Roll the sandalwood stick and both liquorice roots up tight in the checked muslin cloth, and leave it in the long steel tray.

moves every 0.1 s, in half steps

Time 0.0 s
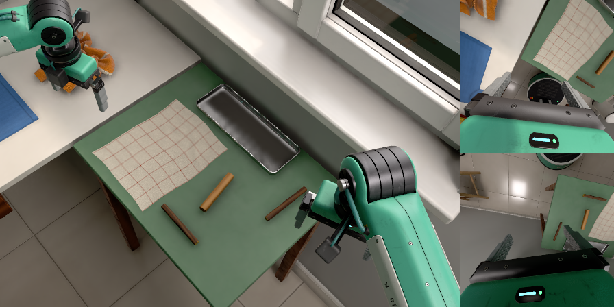C558 R552674314500600500411500545110e568631222 L427693400500600500589500455110e341651366

R499498499 L499498499
B504501498
B514502493
B527504486
B537506481
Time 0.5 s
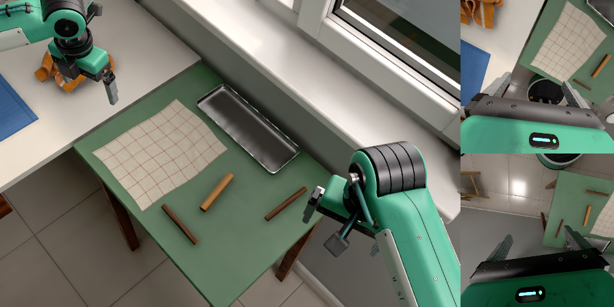C558 R555673316500600500412500547110e570631225 L433692405500600500588500453110e347651374

B543508478
B544507477
B539506479
B530505484
B518503490
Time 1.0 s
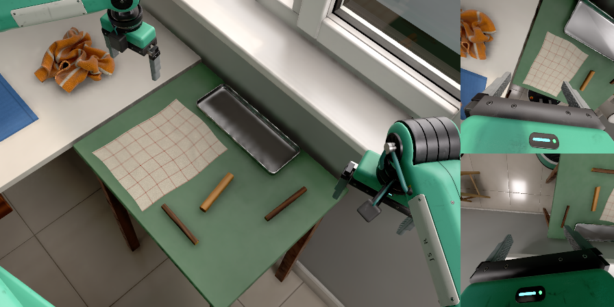C558 R570674327500600499416500554110e576631233 L455694425500600499584500446110e365650399

hold
hold
hold
hold
hold
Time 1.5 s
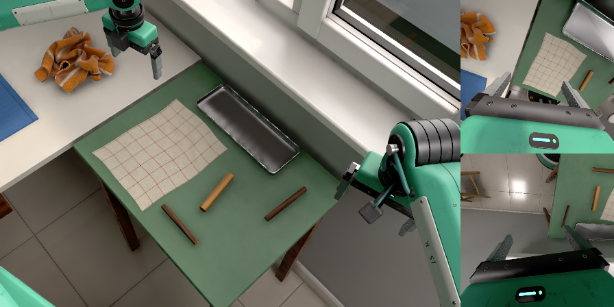C558 R570674326500600500416500554110e577631233 L456693425500600500584500446110e366650401

hold
hold
hold
R491518508500502500500 L491506505499484499492
R485542525500506500500 L484518515497470500483
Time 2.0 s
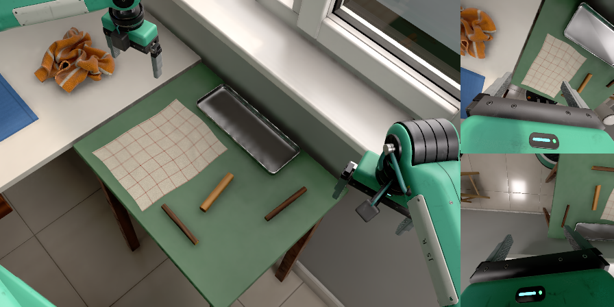C558 R569677328500600500417500555110e577632235 L455694426500600499588499453096e366651401

R479564539500508500500 L481524520496464501500
R471576546500510500500 L479522519494462500491
R468582545500510500500e501512554 L481520518496462498500
R470582547501510499500e499512558 L481520518497462500491
R468582548503512500500e497518562 L480520516497462500500
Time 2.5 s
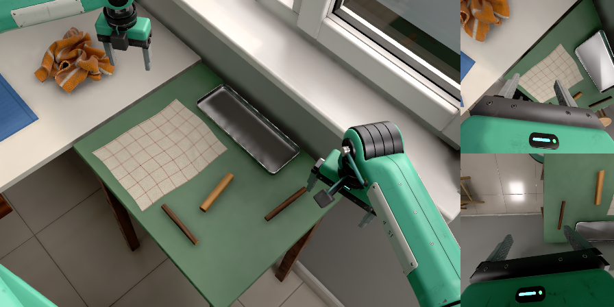C558 R561699341500600499422500563110e578635247 L450701432501600495599498488075e363654401

R470582550503512500473e496522566 L481520518496464498492
R470582550500514500500e493524569 L482520519496464498500
R468580551500514500460e490524572 L482520519497462500491
R468580551503514500471 L481520518497462500500
R470580550503514500478 L481520518496464498491
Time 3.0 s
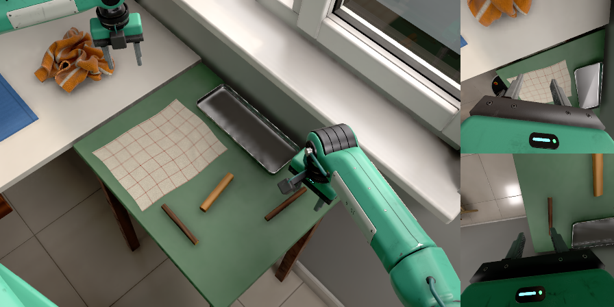C558 R553723355500600500431500573044e576641265 L445707438504600492597498524050e359657401

R474584543500512500500 L482520516494464500500e493506498
R477586534500510500500 L482520516496462501491
R486574521 L482518516497462500500
R495554507503502500500 L482520516497464500492
R499528499 L482518516496464498500
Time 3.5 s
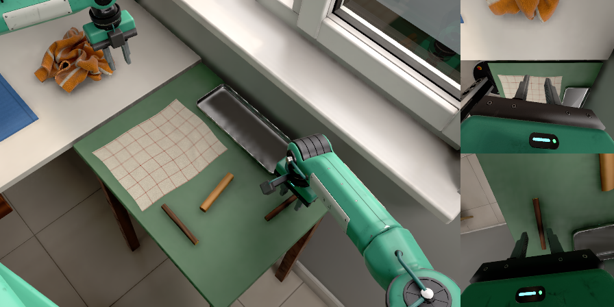C558 R549742362500600500436500577040e573652278 L440713443508599490583499556032e356660400

R500508497 L484518515496466498500
L490510509497480500500
L497502503500494500500
hold
hold
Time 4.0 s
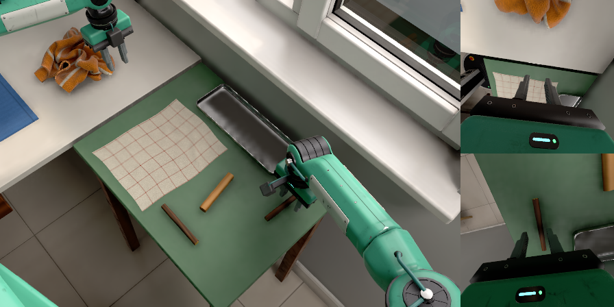C558 R549743362500600500436500577040e573652278 L438716445509599489575500566032e354661400

hold
R499498499
L500496494
R499496499 L500494494
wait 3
R497500497
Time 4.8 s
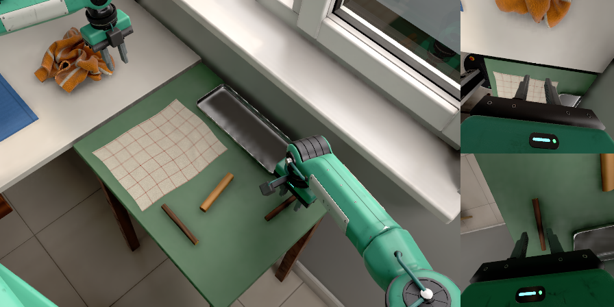C558 R549742362500600500436500577040e573652278 L438715445509599489575500566032e354661400

R496504498
R496508498e495500510
R494508500500502500500
R494506500
R494508500500500500500
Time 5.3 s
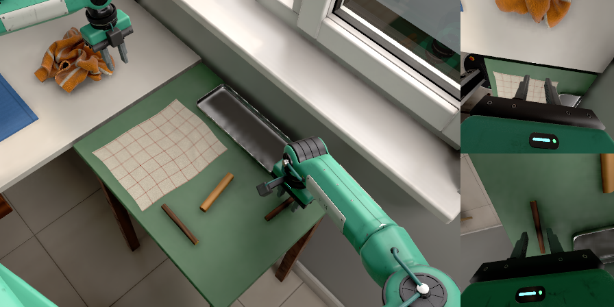C558 R547744362500600500436500577040e573652279 L438715445509599489575500566032e354661400

R494508500
R494508500
R496508498
R499508499
R500508497
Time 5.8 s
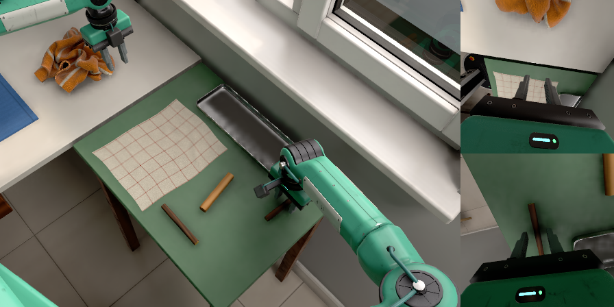C558 R546747363500600500436500577040e572654281 L438715445509599489575500566032e354661400

R500508497
R499510499
R499510499
R500510497
R500508497
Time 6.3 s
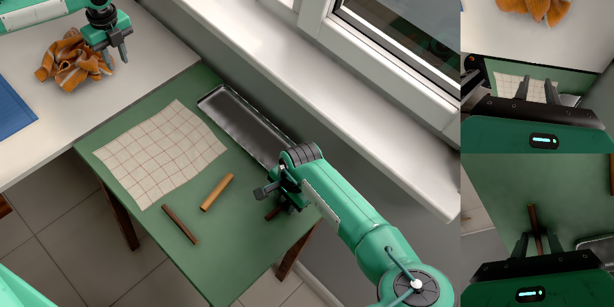C558 R546750363500600500436500577040e572655281 L438715445509599489575500566032e354661400

R500508497
R500498497
hold
hold
hold
hold
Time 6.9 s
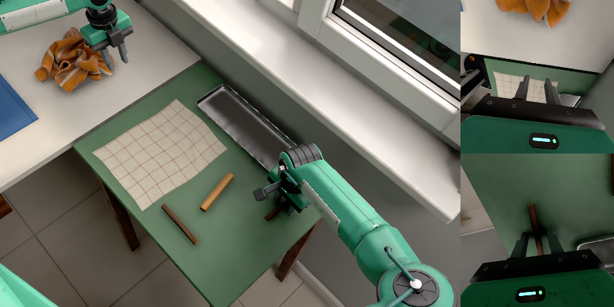C558 R546751363500600500436500577040e572656281 L438715445509599489575500566032e354661400

hold
R500496500
R503492500500500500469
hold
hold
hold
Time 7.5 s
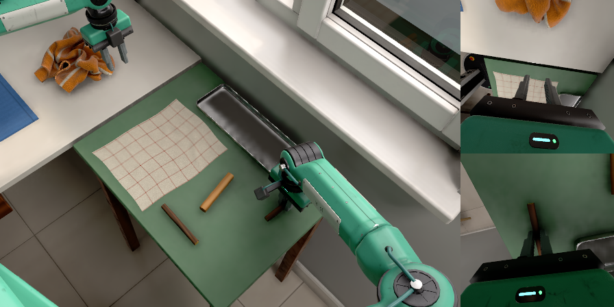C558 R547750363500600500436500577013e572655281 L438715445509599489575500566032e354661400

hold
hold
R499472499
R493448501
R474444510500506500500
R457454518500514500500
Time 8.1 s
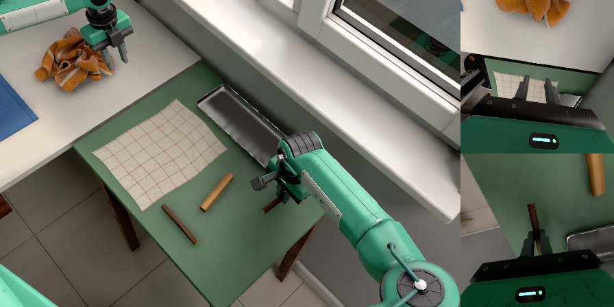C558 R543740365500600500439500579013e572651281 L438715444509599489575500566032e354661400

R444474525499528499500
R439490529500544500500e468486548
R425498537500552500500
R411498542500554500500
R402502544500554500500
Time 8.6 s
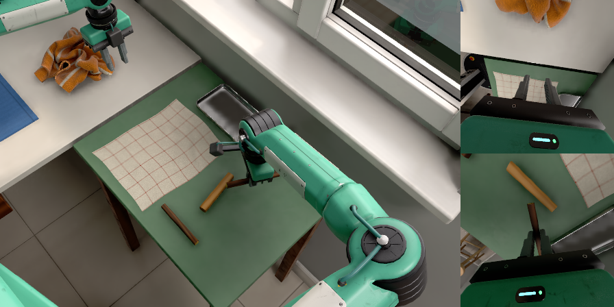C558 R522739375500600499478501598013e562648295 L438715445509599489575500566032e354661400

R403500546503554500500
R403500546503554500500
R405498544501554501500e429498565
R405500544500554500500
R405498544500554500500
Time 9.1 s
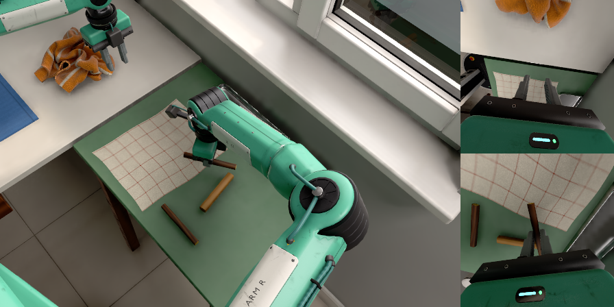C558 R495739388500600499530501595013e543647313 L438715445509599489575500566032e354661400

R402500544501554501500
R408500544503554500500
R415500540501554499500
R425500534500548500500
R441510524501534501500
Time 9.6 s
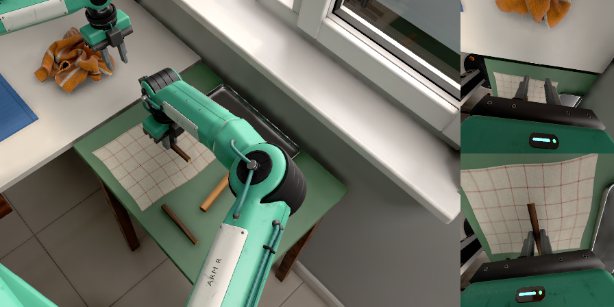C558 R472740400500600499571500571013e522650326 L438715445510599489575500566032e354661400

R460522518503520500500
R480534510
R493540501500502500500
R500532497
R502522496500500500510
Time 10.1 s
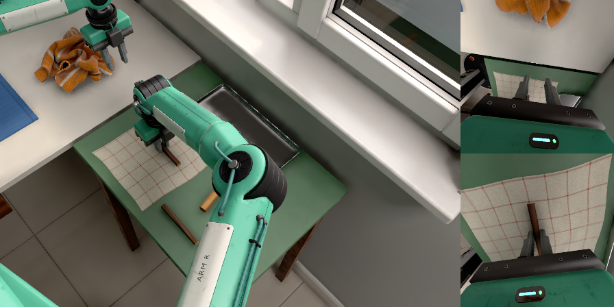C558 R467748402500600500575500566013e515657330 L438715445509599489575500566032e354661400

R500510497500500500508
hold
hold
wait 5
R504496496
hold
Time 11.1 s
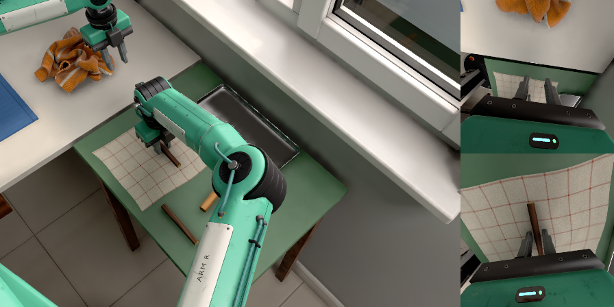C558 R468750402500600500575500566021e515658330 L438715445510599489575500566032e354661400

hold
hold
R499478496e496484498
R502456490500500500503e503470494
R509448465
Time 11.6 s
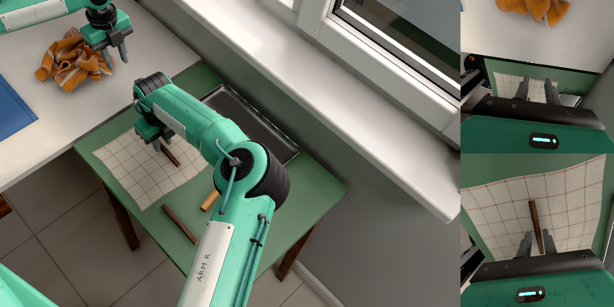C558 R468744400500600500575500566024e516653329 L438715445510599489575500566032e354661400

R515456437500500500503
R520474419
R524490408500500500504
R522496403500498500500
R522498403500498500504
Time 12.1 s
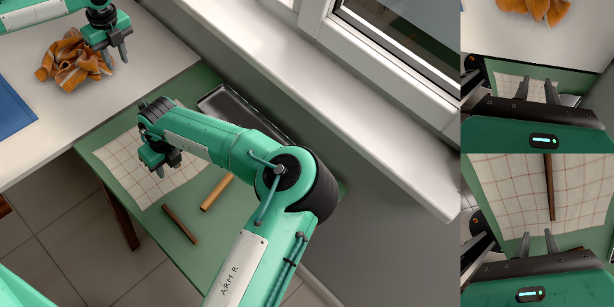C558 R474739377500600500574499567036e531640320 L438715445509599489575500566032e354661400

R522498403
R524498405500500500505e540468461
R525498403e537470460
R522500409e534476463
R517506427497498500500e525488474
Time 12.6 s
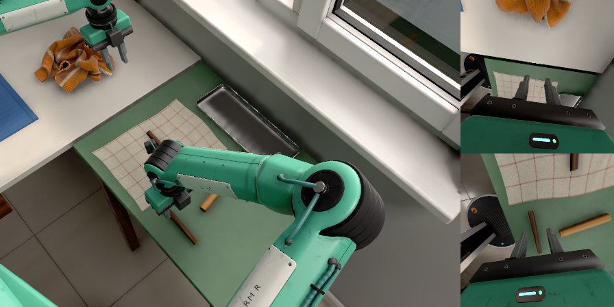C558 R480739354500600501574499567040e542631308 L438715445510599489575500566032e354661400

R512512448
R508508473
R502502490500500500500
hold
hold
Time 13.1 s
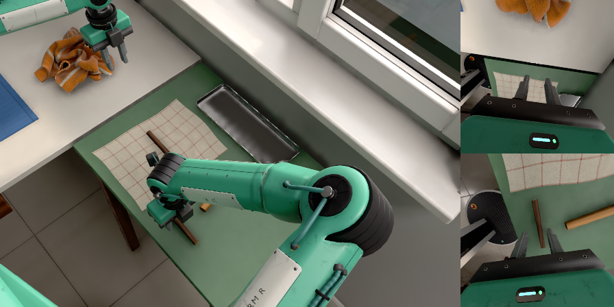C558 R481741347500600500574500567040e544630306 L438715445510599489575500566032e354661400

R503518503
R505538506
R504540504
R500534500
R500518497
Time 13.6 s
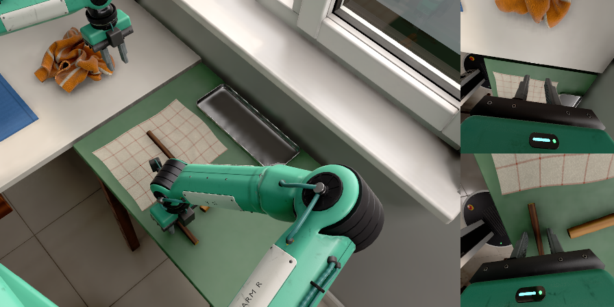C558 R482749349500600500574500567040e543636309 L438715445509599489575500566032e354661400

R500504497
hold
R500498497500500500469
hold
hold
hold
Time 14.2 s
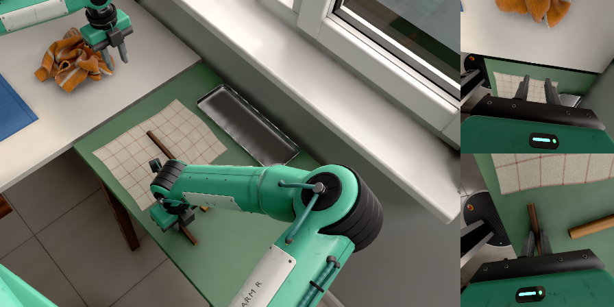C558 R482750349500600500574500567013e543636309 L438715445510599489575500566032e354661400

hold
hold
R501474499
R500450506
R496446534
R493454563e481494512
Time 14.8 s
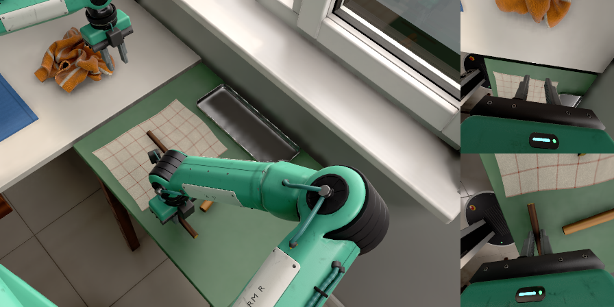C558 R481742352500600500574500567013e543633308 L438715444509599489575500566032e354661400

R489474586
R488492596
R490500599501502501500
R489500600
R487500599
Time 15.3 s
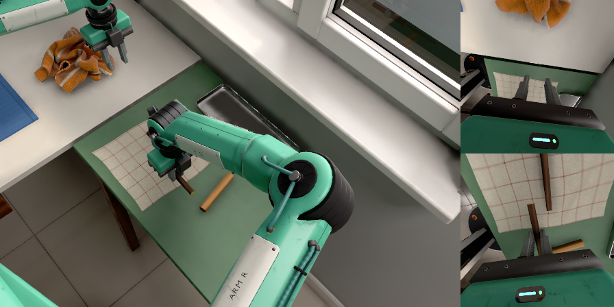C558 R478739379500600499575501567013e534640317 L438715445509599489575500566032e354661400

R487500599
R489500597
R491504593501502499500
R493514575
R495524551
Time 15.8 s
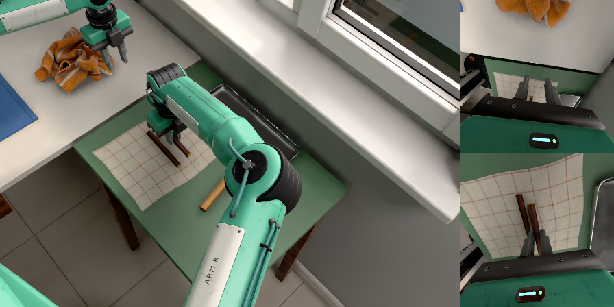C558 R475740403500600499575501566013e519653328 L438715445509599489575500566032e354661400

R499534525
R503538506
R501530499
R500520497501500501510
R500510497501500501505
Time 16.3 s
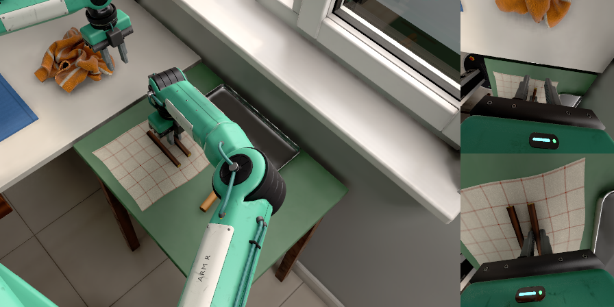C558 R475749408500600500575500566013e516660330 L438715445509599489575500566032e354661400

hold
hold
hold
hold
R500482497
R497470494500500500540
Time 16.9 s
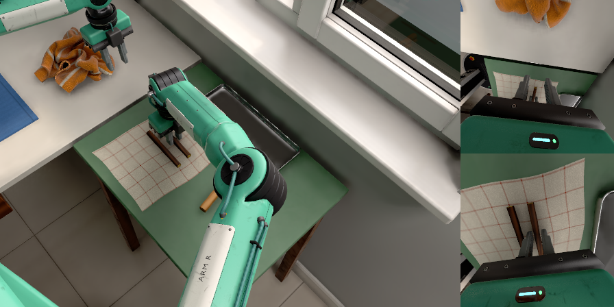C558 R475747408500600500575500566018e516660330 L438715445509599489575500566032e354661400

R488474484500500500540e494476500
R477490475500500500540e493484501
R481502482
R493514493
R500518497
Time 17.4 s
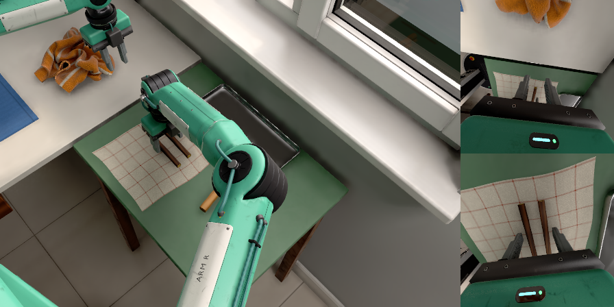C558 R471748405500600500575500566063e516656330 L438715445510599489575500566032e354661400

R502518496
R500508497
R500500497
R500498497
R500498497500500500462
hold
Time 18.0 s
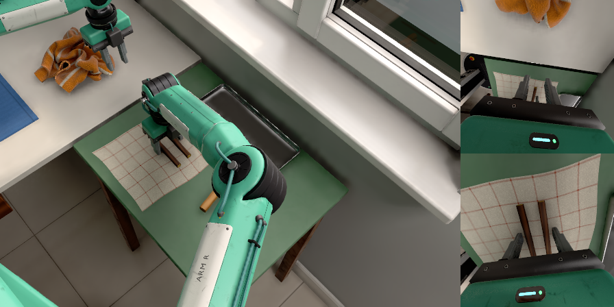C558 R471750405500600500575500566054e515658330 L438715445510599489575500566032e354661400

hold
hold
hold
hold
R500498497500500500509
hold
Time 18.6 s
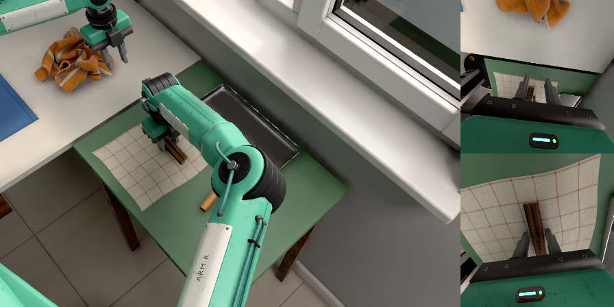C558 R471750405500600500575500566035e515658330 L438715445510599489575500566032e354661400

hold
hold
R502484496
R503460494
R510448488501506499500
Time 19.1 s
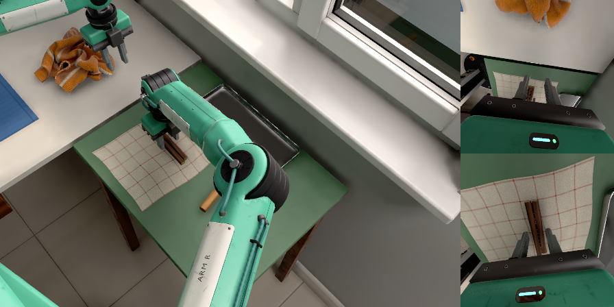C558 R472744405500600500576500566036e516655329 L438715445510599489575500566032e354661400

R522456474501518499500
R533472462500534500503
R542486454500550500500
R546494447500558500503
R552496441500562500500
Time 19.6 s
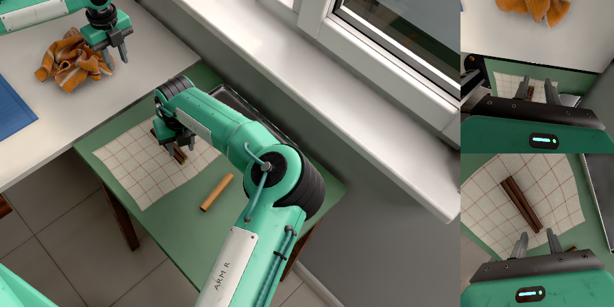C558 R482739393501600500596499529040e527644323 L438715445510599489575500566032e354661400

R555498439500564500500e544462465
R555496436500564500500e540460463
R552496438499562501503e537464463
R549498444499562501500
R542498454500560500500e534484469
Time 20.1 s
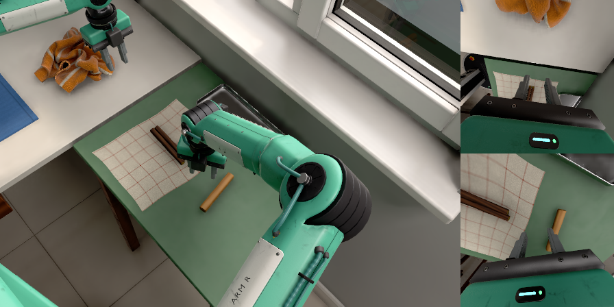C558 R495739379500600500597500475043e538633312 L438715445510599489575500566032e354661400

R531498463500558500500e532500476
R528502469499548499500e531510480
R531508466499530499500e539520478
R524510470500516500503e536522480
R512504484
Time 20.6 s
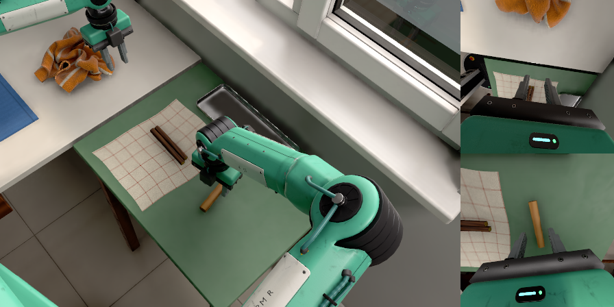C558 R503741370500600500581500442046e548634304 L438715445510599489575500566032e354661400

hold
hold
hold
hold
hold
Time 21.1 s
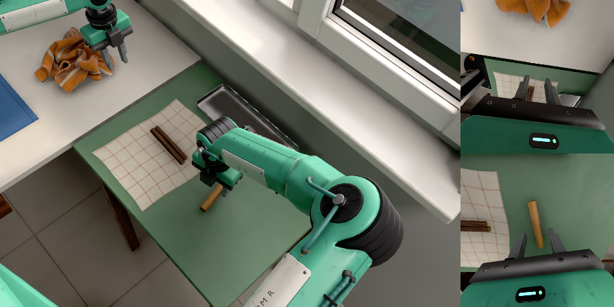C558 R504741369500600500581500441046e548634304 L438715445509599489575500566032e354661400

R504518502500498500500
R504536504500496500500
R503538503
R501530501
R501518499
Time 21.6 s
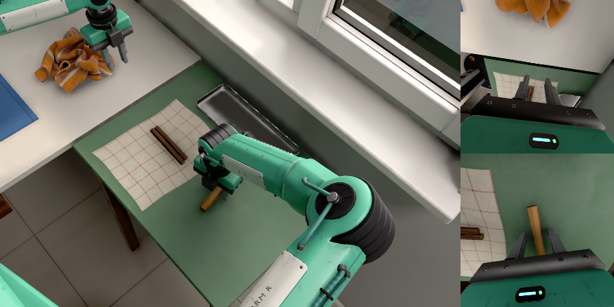C558 R504749370500600500582500443046e548640307 L438715445509599489575500566032e354661400

hold
R500498497
R500498497500500500468
hold
hold
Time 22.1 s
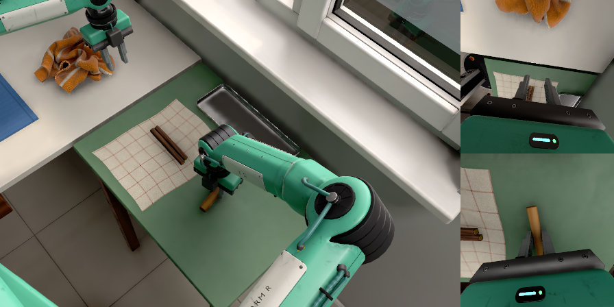C558 R504749370500600500582500443019e548640307 L438715445510599489575500566032e354661400

hold
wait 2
R500474497
R497450500
R484440512500496500500
R474448524500488500500
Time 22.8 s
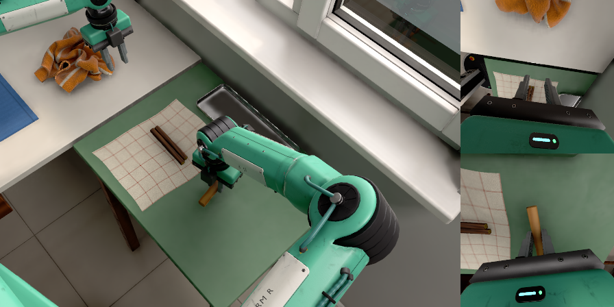C558 R503741372500600500583500444019e547636306 L438715444509599489575500566032e354661400

R472468529500468500500
R472488529500450500500
R465498535501442501500
R453500546501440501500
R448500550500440500500e451530545
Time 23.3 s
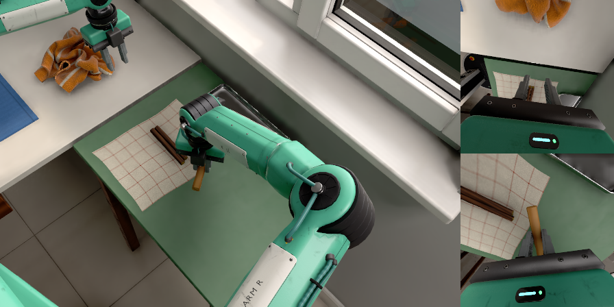C558 R493737382500600500599500485019e541641313 L438715445509599489575500566032e354661400

R447500552501440499500e449532545
R448498553503440500500e452540542
R450500552501440501500e449540539
R453500549500440500500
R454500545500442500500
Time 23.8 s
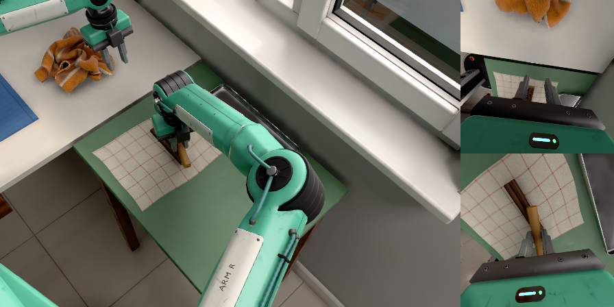C558 R480738396500600500593500537019e527649324 L438715445509599489575500566032e354661400

R460502537501450501500
R472508529503462500500
R484520518503480500500
R493532507500494500500
R497530500
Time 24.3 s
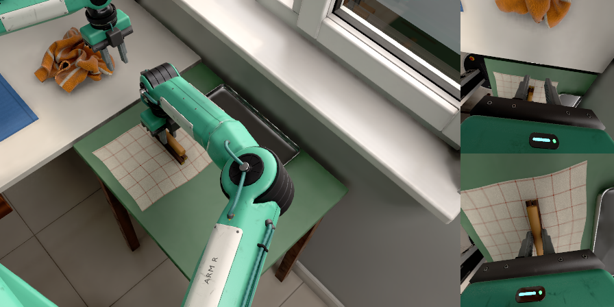C558 R472741405500600500575500566019e518657329 L438715445510599489575500566032e354661400

R499520499500500500510
R500508497501500501508
hold
R503498497
hold
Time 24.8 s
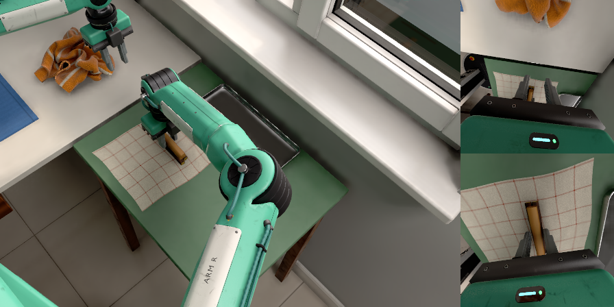C558 R471746405500600500575500566027e518659329 L438715445510599489575500566032e354661400

hold
hold
R500476497 L521508494
R506456497 L546518491
R533452494504500502500 L569528486
R563462491507500505503 L583536484
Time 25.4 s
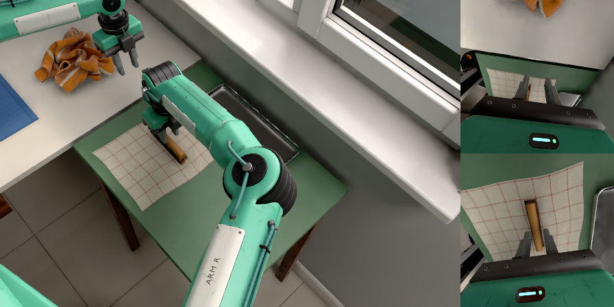C558 R473740405500600500575500566027e521655327 L445718444510599489575500566032e362663401

R584478491507500507500 L590540482e580514510
R590494491508500509500 L590544482
R591502492511500509500 L581550482
R585504492511500509500e564508460 L569558480
R565514491 L546556482
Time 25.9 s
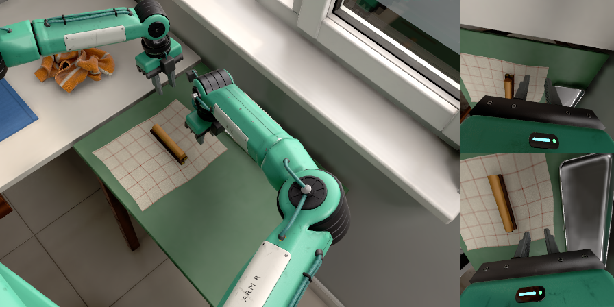C558 R498737403492599510575500566030e541654316 L470734439509599489575500566032e382669403

R540522493501500501503 L523546484
R519516497 L507526490
hold
hold
hold
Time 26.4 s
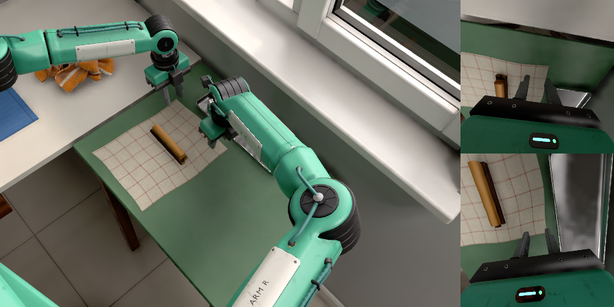C558 R504740403491599510575500566033e544656315 L473740437509599489575500566032e384672403

R500498497
hold
hold
R501518499 L504518502
R500540500 L507538505
R500544500 L507544505
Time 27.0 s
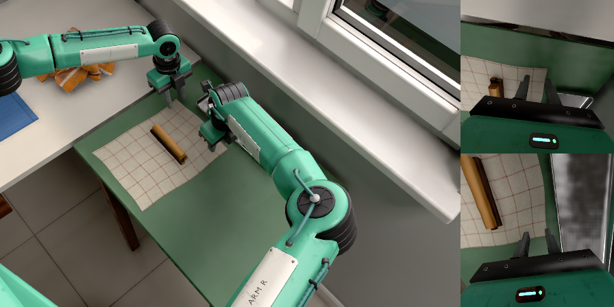C558 R504746403491599510575500566033e544659315 L474746438509599489575500566032e386675403

R501536499 L503536503
R501518499 L500518497
L499504496
hold
hold
R500500497
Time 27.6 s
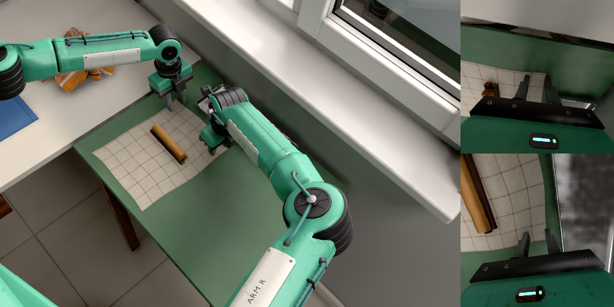C558 R504750403491599510575500566033e543662316 L474749439509599490575500566032e387677402

R500502497
R499504499
R500504500500500500497
R499504499500500500492 L497504494500500500493
R495504494 L496504493
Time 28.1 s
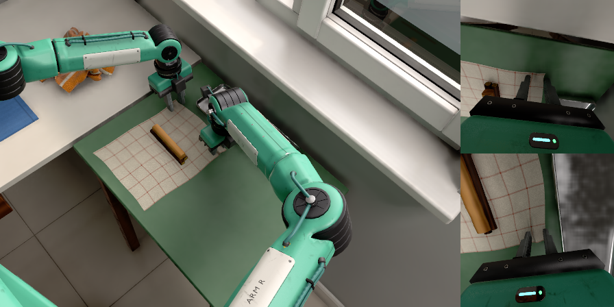C558 R504750403491599510575500566025e543662316 L474749439509599490575500566025e387677402

R493504493500500500493 L493506493499500499493
R492504491 L492506491
R492504491500500500493 L492504491500500500493
R493504490 L491504490
R495504491500500500495 L492506491500500500495
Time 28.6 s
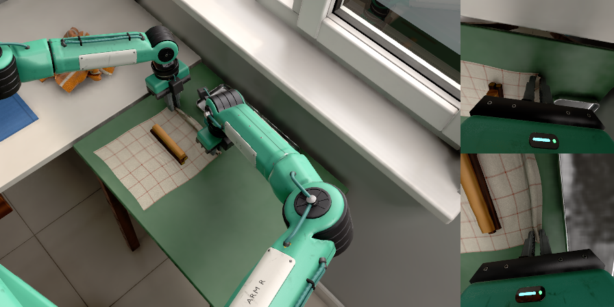C558 R502750402491599511575500566011e543662316 L472749437510599490575500566010e385677403

R493504490500500500495 L491504490500500500495
R495506491 L492504491
hold
hold
R499504496 L497506497
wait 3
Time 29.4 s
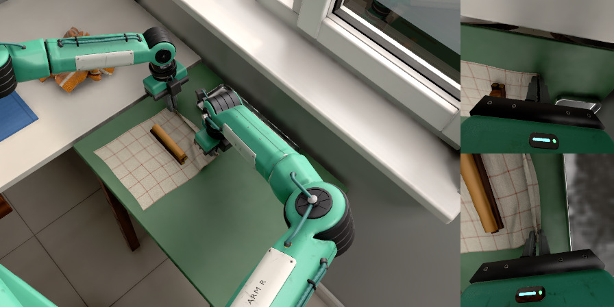C558 R501750401491599511575499566007e543661316 L471749436510599490575499566003e383677403

R493488490 L491486490
R486470485 L482464481
R480454481503500497500 L476442474503500497500
R471450475506500495500 L469436466507500493500
R466458469509500489500 L458448460512500486500
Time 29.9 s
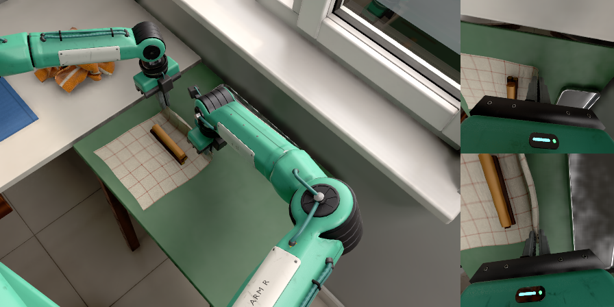C558 R496742397493599513575497566007e544654314 L466739431512599492575496566003e373672403

R462468464513502485500 L450466454516500482500e403482489
R460480463516502482500 L445482452519500480500
R462492464518500478500 L450498454519500477500
R467504470518500478500 L463516463518500478500
R474514475518500481500 L476530474515500481500
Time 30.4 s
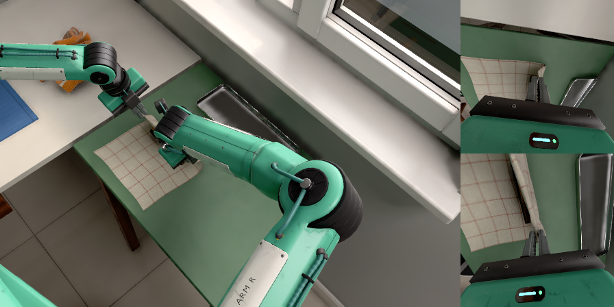C558 R486738388511595528573473563007e538640315 L453736420531594510571470563003e346672397

R482522481515500484500e462486521 L489536483511502485500
R488526487512500486500e464496523 L500536492507502490500
R493526495509500489500 L507532499506500495500
R499524499505500493500 L510526502504500496500
R500512500503500497500 L507512502
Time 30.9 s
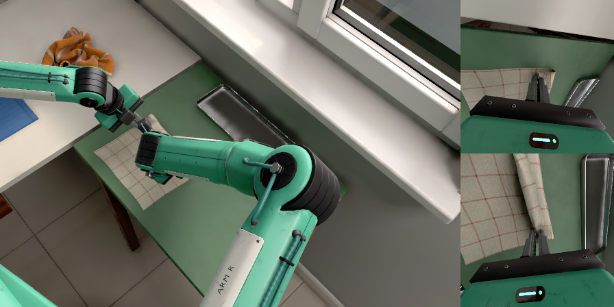C558 R483745386522590537568459560007e530639319 L453745419540590516569459560003e341676395

R500502497
hold
hold
R501498499500500500515 L500498497500498500519
hold
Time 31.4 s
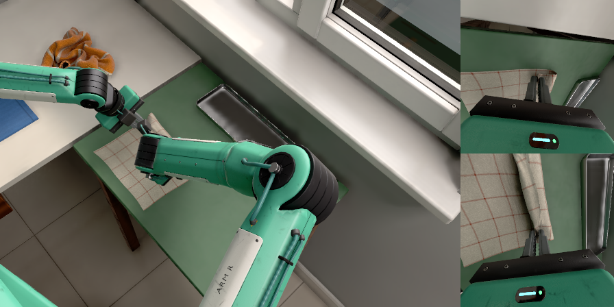C558 R483745386522590538568458560015e530639320 L453746419540590517568459560017e341677395

hold
hold
R499496496 L499496499
R495482488 L492480494
R491466481499500501505 L484464488500500500505
R481464474494500508500 L474462481494500508500
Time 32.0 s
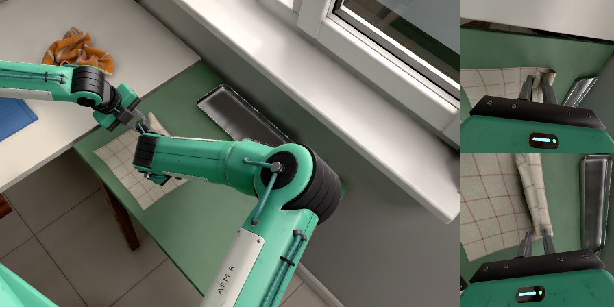C558 R482742384522590537568459560028e530637318 L451742418540590517568459560027e339675395

R470472465487500515505 L467466473487502518505
R461482457479500522500 L460474463482502522500
R448492450478500526500e519512494 L448484450479500525500e493480498
R436502439478500526500 L437496441478500526500e487484495
R429508435479500525500 L429504438478500526500e481496491
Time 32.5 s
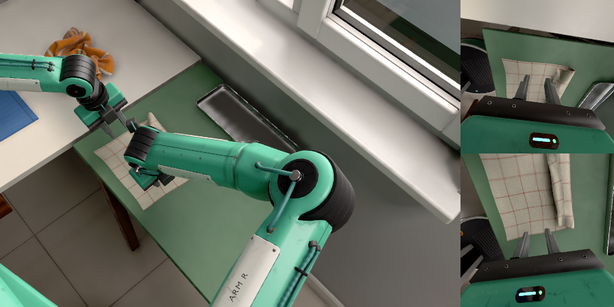C558 R471738374505597523574481565033e535638316 L440737408524597503574480565032e335670393

R437510444482500522500 L437508444481500523500e482498492
R454506458487500515500 L454506456485500516500
R477504475491500508500 L474506475491500511500
R493500490 L492500491
hold
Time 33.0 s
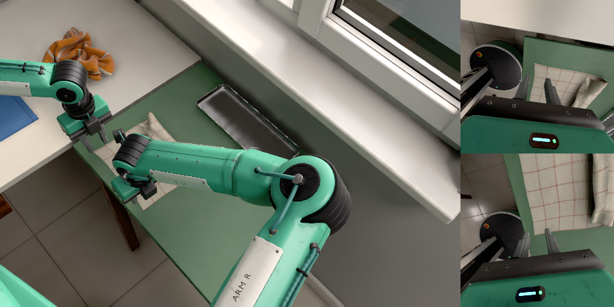C558 R459740363491599510575500566033e536642317 L428739398508599489575501566032e332670392

hold
R506520500 L507518502
R508540503 L514540506
R508544503 L511544506
R504534502 L506536503
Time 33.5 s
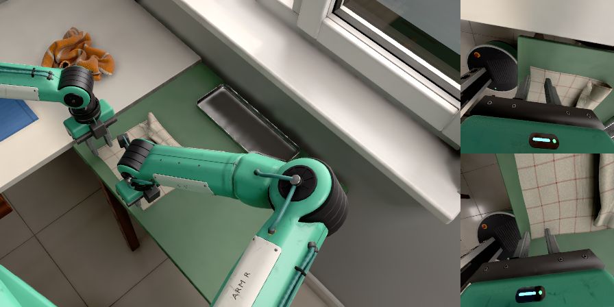C558 R460747364491599510575500566033e536647318 L430746399508599489575501566032e335673393

R500518497 L501518499
L502502496501500499500
L502498496
hold
R501498499
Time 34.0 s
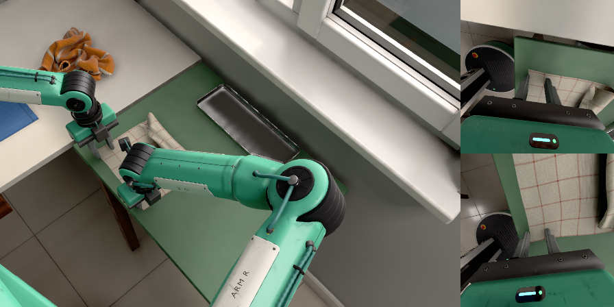C558 R460750364491599510575500566033e536648319 L430748399509599489575500566032e335674393

hold
R500500497
R500502497 L500500497
R500502497 L500504497
R501502499 L501504499
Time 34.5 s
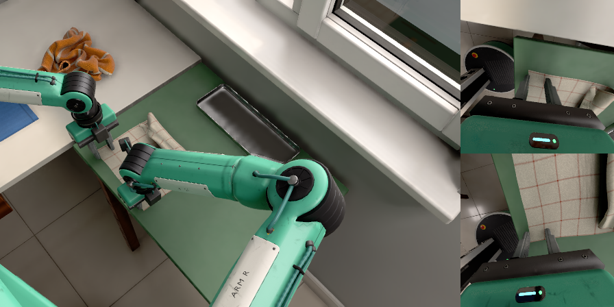C558 R460750364491599510575500566033e536649319 L430749399509599489575500566032e335674393

R503504500501500501493 L504502499500500500493
R504504502 L506502500
R506504503500500500493 L507504502500500500490
R508504506 L507504505500500500493
R508504506500500500493 L507504505500500500490
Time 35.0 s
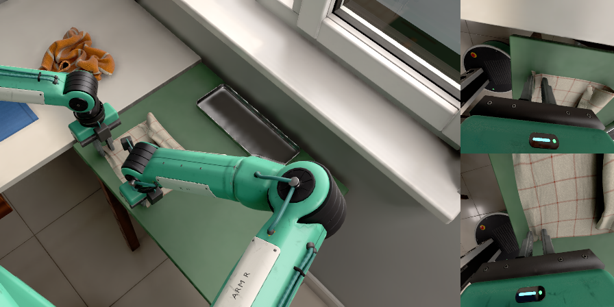C558 R461750365491599510575500566019e536649319 L431749400509599490575500566018e337674394

R510504505 L507504505
R510504505500500500494 L507504505499500501494
R510504505500500500494 L508504506499500501494
R508504503 L506504503500500500500
hold
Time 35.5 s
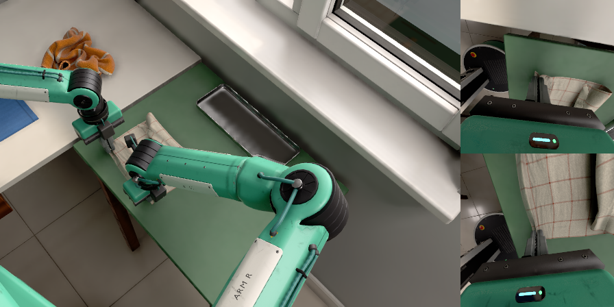C558 R463750366491599510575500566002e537650318 L433749401509599489575501566002e339674394

hold
hold
hold
hold
R508480503 L507484505
R514456509 L514462509
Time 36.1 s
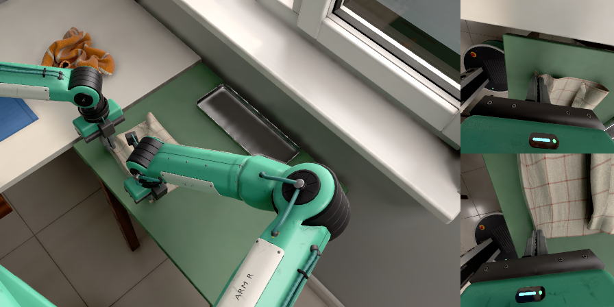C558 R463749367491599510575500566002e538649318 L433748402509599489575501566002e339674395

R518440513 L519444512
R522434518 L522436515
R532430525500500503500 L530434521501500501500
R540434534498500504500 L540436531498500504500
R551446540496500504500e512500492 L549448539495500507500e563476521
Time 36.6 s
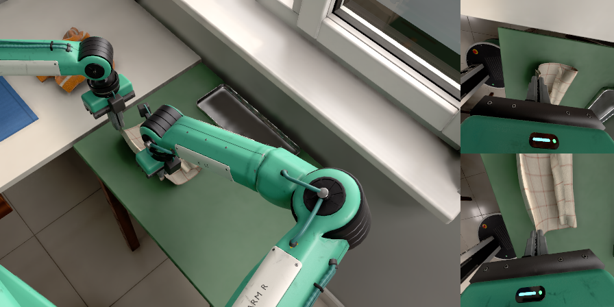C558 R471731374489599510575502566002e543643312 L441732408508599488575502566002e346669398

R556458546494500505500e517508489 L555458545495500507500e574478521
R560472551494500508500e516520494 L558472548495500507500e581488520
R562484552494500508500 L559484549494500505500e587498518
R559498549494500508500 L558500548494500505500e586506513
R555512545495500507500 L551514543495500507500e585506509
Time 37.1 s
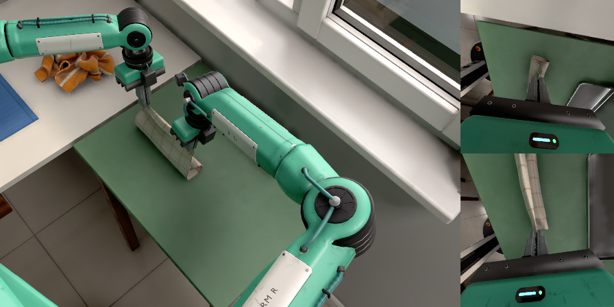C558 R489726390482598503575512565002e547647311 L458726423501598482575512566002e367666402

R547526539497500506500 L544526536495500507500
R537534531496500504500 L537530528497500506500
R529540522497500503500 L526538519498500504500
R521544516498500504500 L518542513498500504500
R515544511498500504500 L514542509
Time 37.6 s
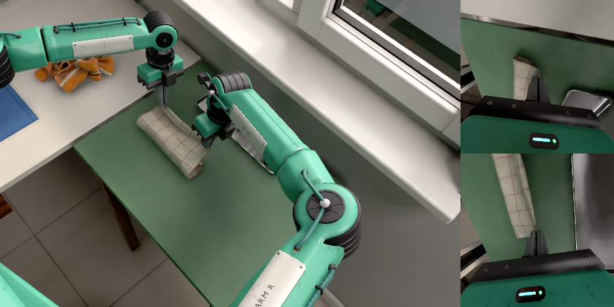C558 R497737397477597499574518565002e546658314 L466736430496597478574518565002e383671403

R511542509497500503500 L511540506499500501500
R506538503 L504536499497500503500
R499536499 L497534494
R493532493500500503500 L495530491
R492526491 L493522490
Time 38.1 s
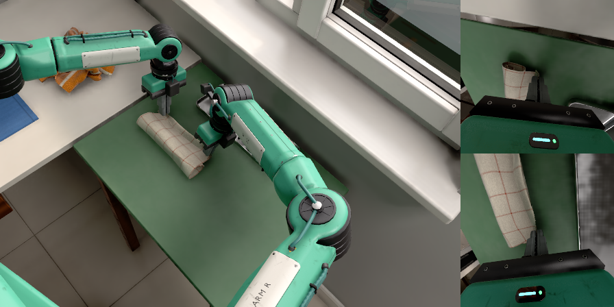C558 R497747398475597497573521565002e544666315 L466746430494597477574520565002e387676402

R495514494 L496512493499500501500
hold
R500498497
hold
hold
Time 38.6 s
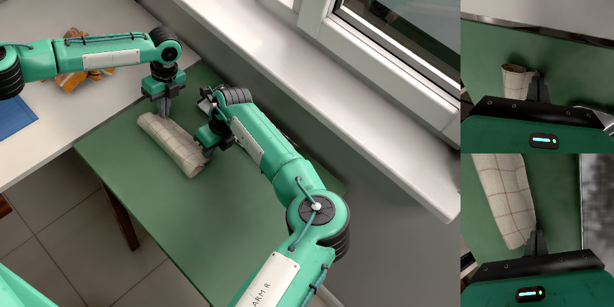C558 R497749397475597497573521565002e544667315 L466748430494597476574521564003e387677402

hold
R500498497500500500520 L500498497501500501520
hold
hold
hold
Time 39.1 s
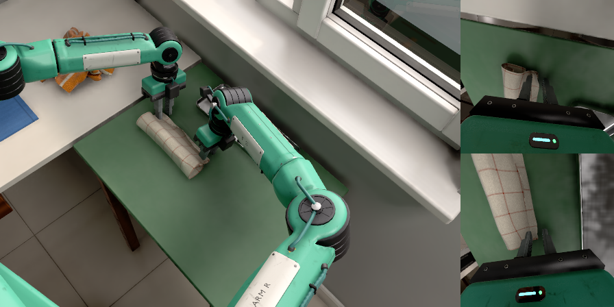C558 R497749397475597497573521565022e544667315 L466748430493597476573521565023e387677402

R507498505 L506498503
R519498515 L518498513
R525492518501500499500 L523492517501500499500
R519478512504500496500 L519480515504500496500e523488498
R500458497507500490508 L503460500507500490506
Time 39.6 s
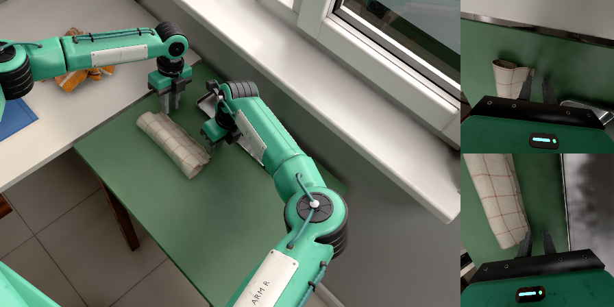C558 R501746401477597499574518565024e543667316 L470745433495597478574518565025e392676402

R478444476512500486500 L481442482512500486500
R459452459513500485528 L459448467513500485529
R446476447512500486500e505444487 L444474454513500485500
R447496448509500489521e496460496 L444494454509500489523
R456500459506500492500 L456500464506500492500e434496493
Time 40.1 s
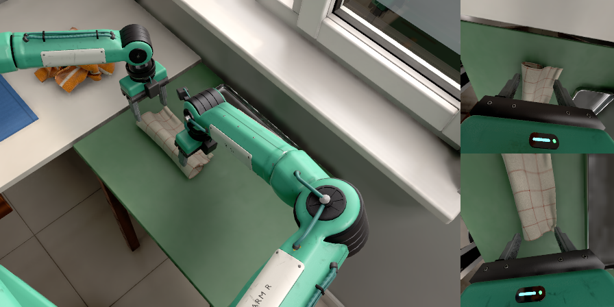C558 R489738390490599510575501566072e546652313 L458737424508599489575502566072e367672402

R474500472 L474500478503500494500
R489500485501500499500 L491498487
hold
L500498497
hold
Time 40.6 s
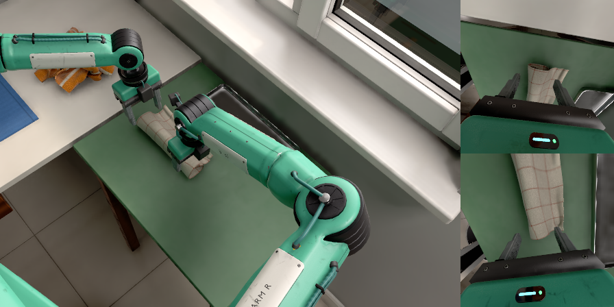C558 R486738388491599511575500566072e545650312 L456737422509599490575500566072e362671402

hold
R500514497 L500514497
R501530499 L500528497
R501536499 L500536497
R501534499 L501536499
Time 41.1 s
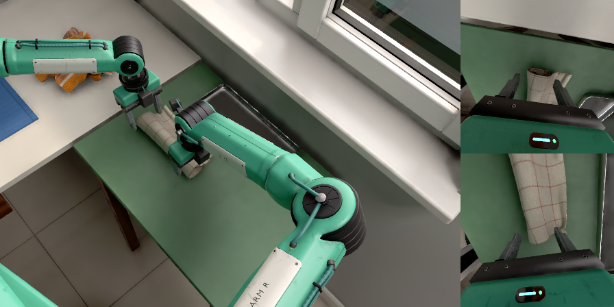C558 R487744388491599510575500566072e545653313 L455743422509599489575500566072e362673402

R500532497 L500532497
R500524497 L500524497
R500512497 L500510497
R500502497 L500502497
hold
R500498497500500500460 L500498497500500500460
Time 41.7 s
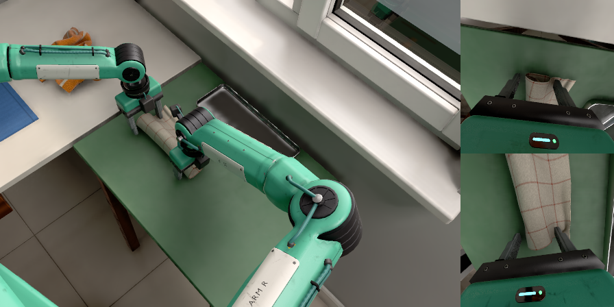C558 R487749388491599511575500566072e544656314 L456749422509599490575500566072e363676402

R500498497500500500460 L500498497500500500460
R500498497500500500460 L500498497500500500460
R500498497500500500490 L500498497500500500460
R500498497500500500490 L500496497500500500490
R500498497500500500490 L501498499501500501495
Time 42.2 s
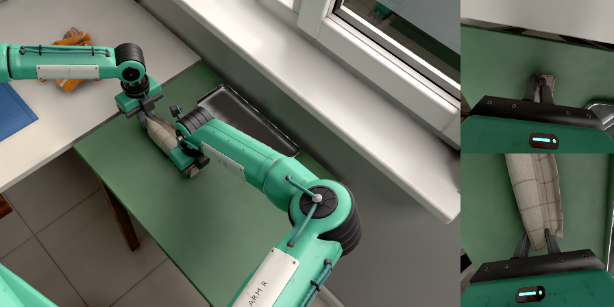C558 R486749388491599510575500566028e544656314 L455749422509599489575500566021e363676402

R500498497500500500490 L501498499501500501490
R500498497501500501490 L500498497500500500494
R500498497501500501491 L500498497500500500495
R500498497500500500495
hold
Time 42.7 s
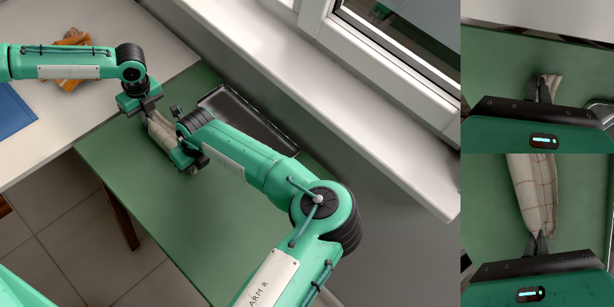C558 R486749388491599510575500566004e545657314 L456748422509599490575500566006e363676402

hold
hold
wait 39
R503476500 L501478499
R506454500 L503456500e504478502
R508440500 L507440502
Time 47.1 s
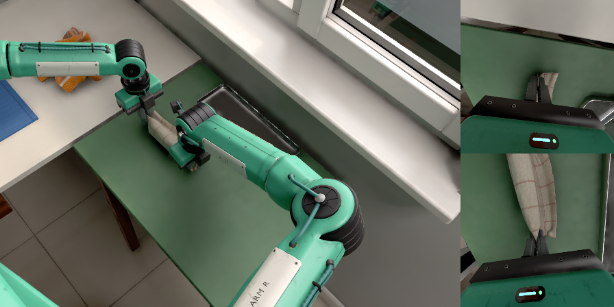C558 R487745388491599510575500566004e545654313 L456744422509599489575500566005e363674402

R514438498 L516436499
R537454496503500497500 L537452496503498497500
R561474493504500496500 L560472494504498496490
R575490490504500496500 L575490490504500496500
R581502488504500496500e532494467 L581500488506500495500e566502501
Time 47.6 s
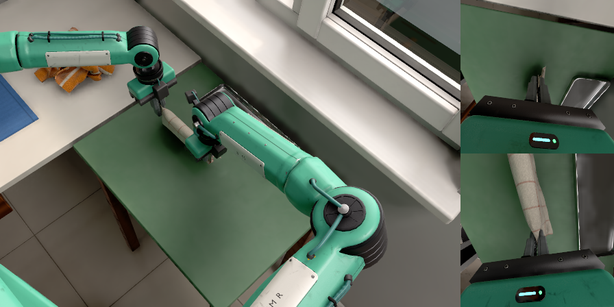C558 R497735388493599513575497566004e552648306 L466734422511599491575498566004e372670403

R583506489505500493500e531498469 L581504488506500495500e569502501
R580504489505498493500e531506469 L578504488505498493500e568506497
R570504490504498496500 L568504489505498493500
R554502491504500496500 L553504489504500496500
R530500494 L529500493503500497500
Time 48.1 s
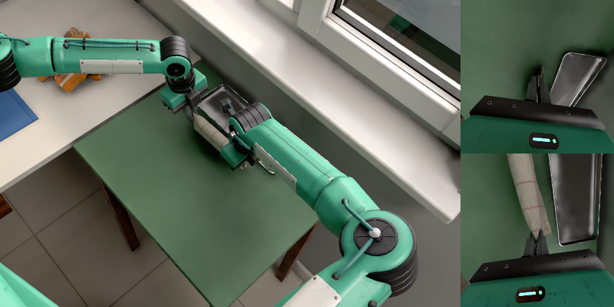C558 R519737385497599517574491567004e560648298 L488736419516599496574491567004e388671403

hold
hold
L497498500
hold
hold
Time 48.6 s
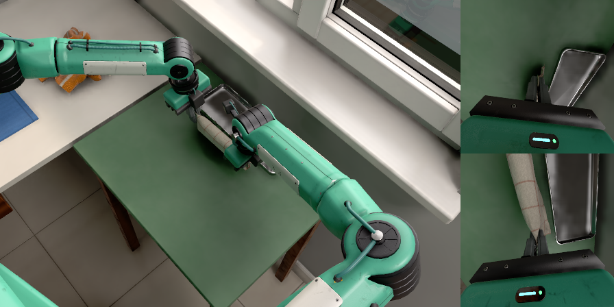C558 R520737385498599517574490566004e560648297 L489736419516599496574490567004e389672403

hold
hold
R512504510503500497500 L511504509503500497500
R526512522506500495500 L526512522506500495500
R534516528506500492500 L534516528507500493500
R537516531506500492500 L537514531507500490500
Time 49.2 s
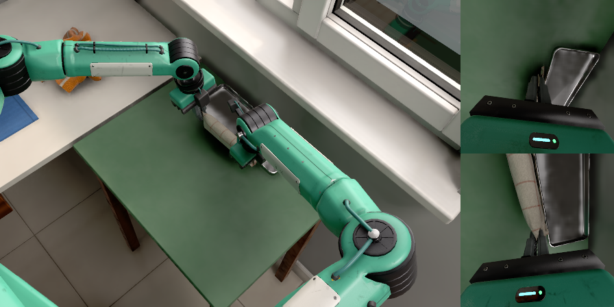C558 R525739389502598520574485566004e560650298 L494739423519598500574486566004e393674402

R534512531509500492500 L534510531509500489500
R533508530510500491500 L533510530510500491500e527508494
R530508527510500491500 L531508528510500491500
R529512525510500491500 L529510525509500489500
R526514522507500490500 L525512521507500490500
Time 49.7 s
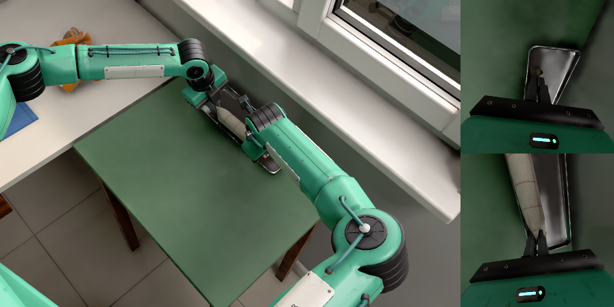C558 R534743398509596528572474565004e558653301 L503742432528596507572474565004e399677401

R522514518506500492500 L522514518507500493500
R518512513506500495500 L516514515506500495500
R516510512504500496500 L514512512506500495500
R514508512503500497500e491510511 L514508512
R511508509 L512506510
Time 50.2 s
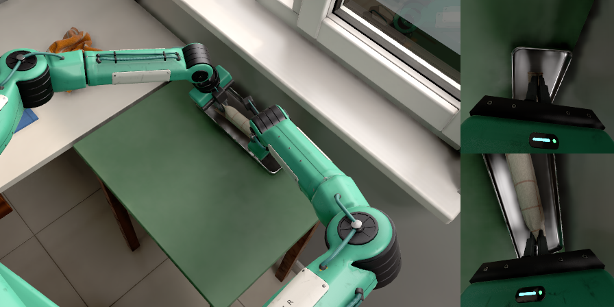C558 R539747403514594532570468563004e557656303 L508746436533594512570467563004e403680400

R507504505
L500500500
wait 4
R499498499
hold
hold
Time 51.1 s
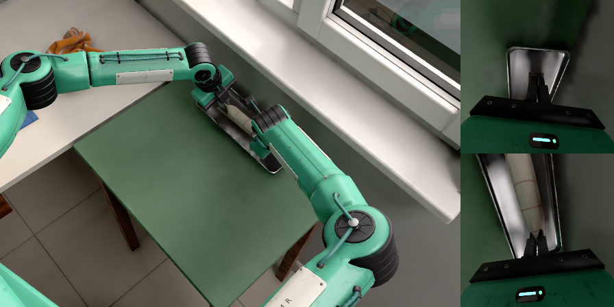C558 R540748404514594532570468563004e556656304 L509747437533594512570467563004e404680399

hold
R499494499500500500524 L497496497500500500524
R500492494 L494492500
R509492481 L483490511500498500500
R518492467 L471494521
R516488458 L462488518e476496506
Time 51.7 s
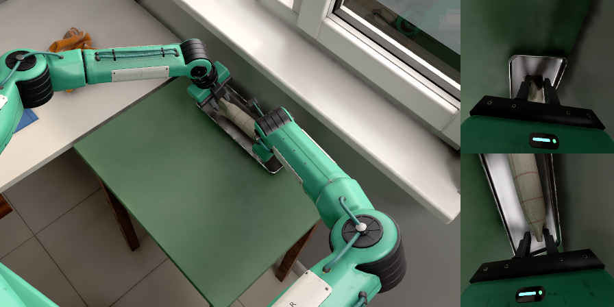C558 R542747401514594532570468563028e559655300 L506746439533594512570468564028e401680400

R506482454500498500500 L457480510e467488509
R488472451 L454470491e454484509
R471466451 L450464475e446482509
R460458445 L442458464e437478509
R454456439499500499519 L435456459499498499519e426478505
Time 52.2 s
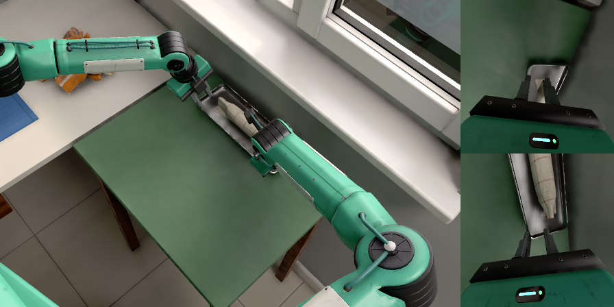C558 R539740388514594533570467564028e564646291 L494739438533594512570467564028e385674403

R452452436 L431450455e426478503
R449448436500500500533e501478486 L433446453500500500537e428474498
R447448434e503460470 L434444452e432474494
R450446437500500500510 L437446452499502501510e437478493
R458452449 L446454460
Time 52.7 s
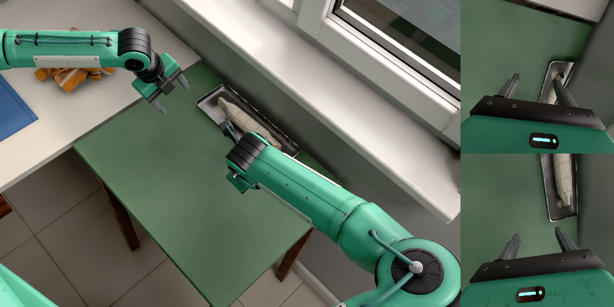C558 R524725369515593533570467564076e565633282 L474724424533593512569467564076e364667402

R470468462 L460466471
R484484480 L479482484
hold
hold
hold
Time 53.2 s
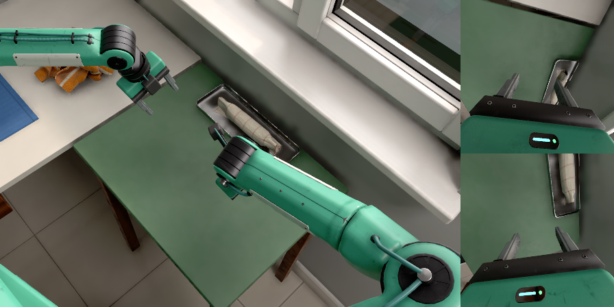C558 R520720365515594532570467564076e565630280 L468720421533594512570467564076e358665401

hold
hold
hold
hold
hold
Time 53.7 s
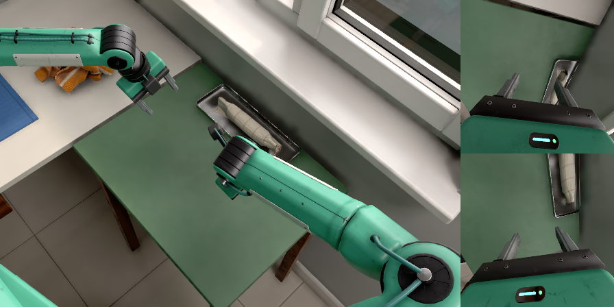C558 R520720365515594532570467564076e565630280 L468720421533594512570467564076e358665401

hold
hold
hold
hold
hold
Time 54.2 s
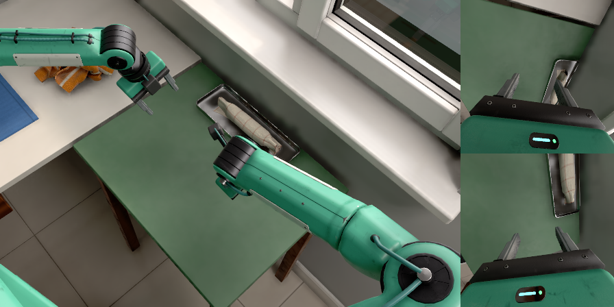C558 R520720365515594532570467564076e565630280 L468720421533594512570467564076e358665401

done
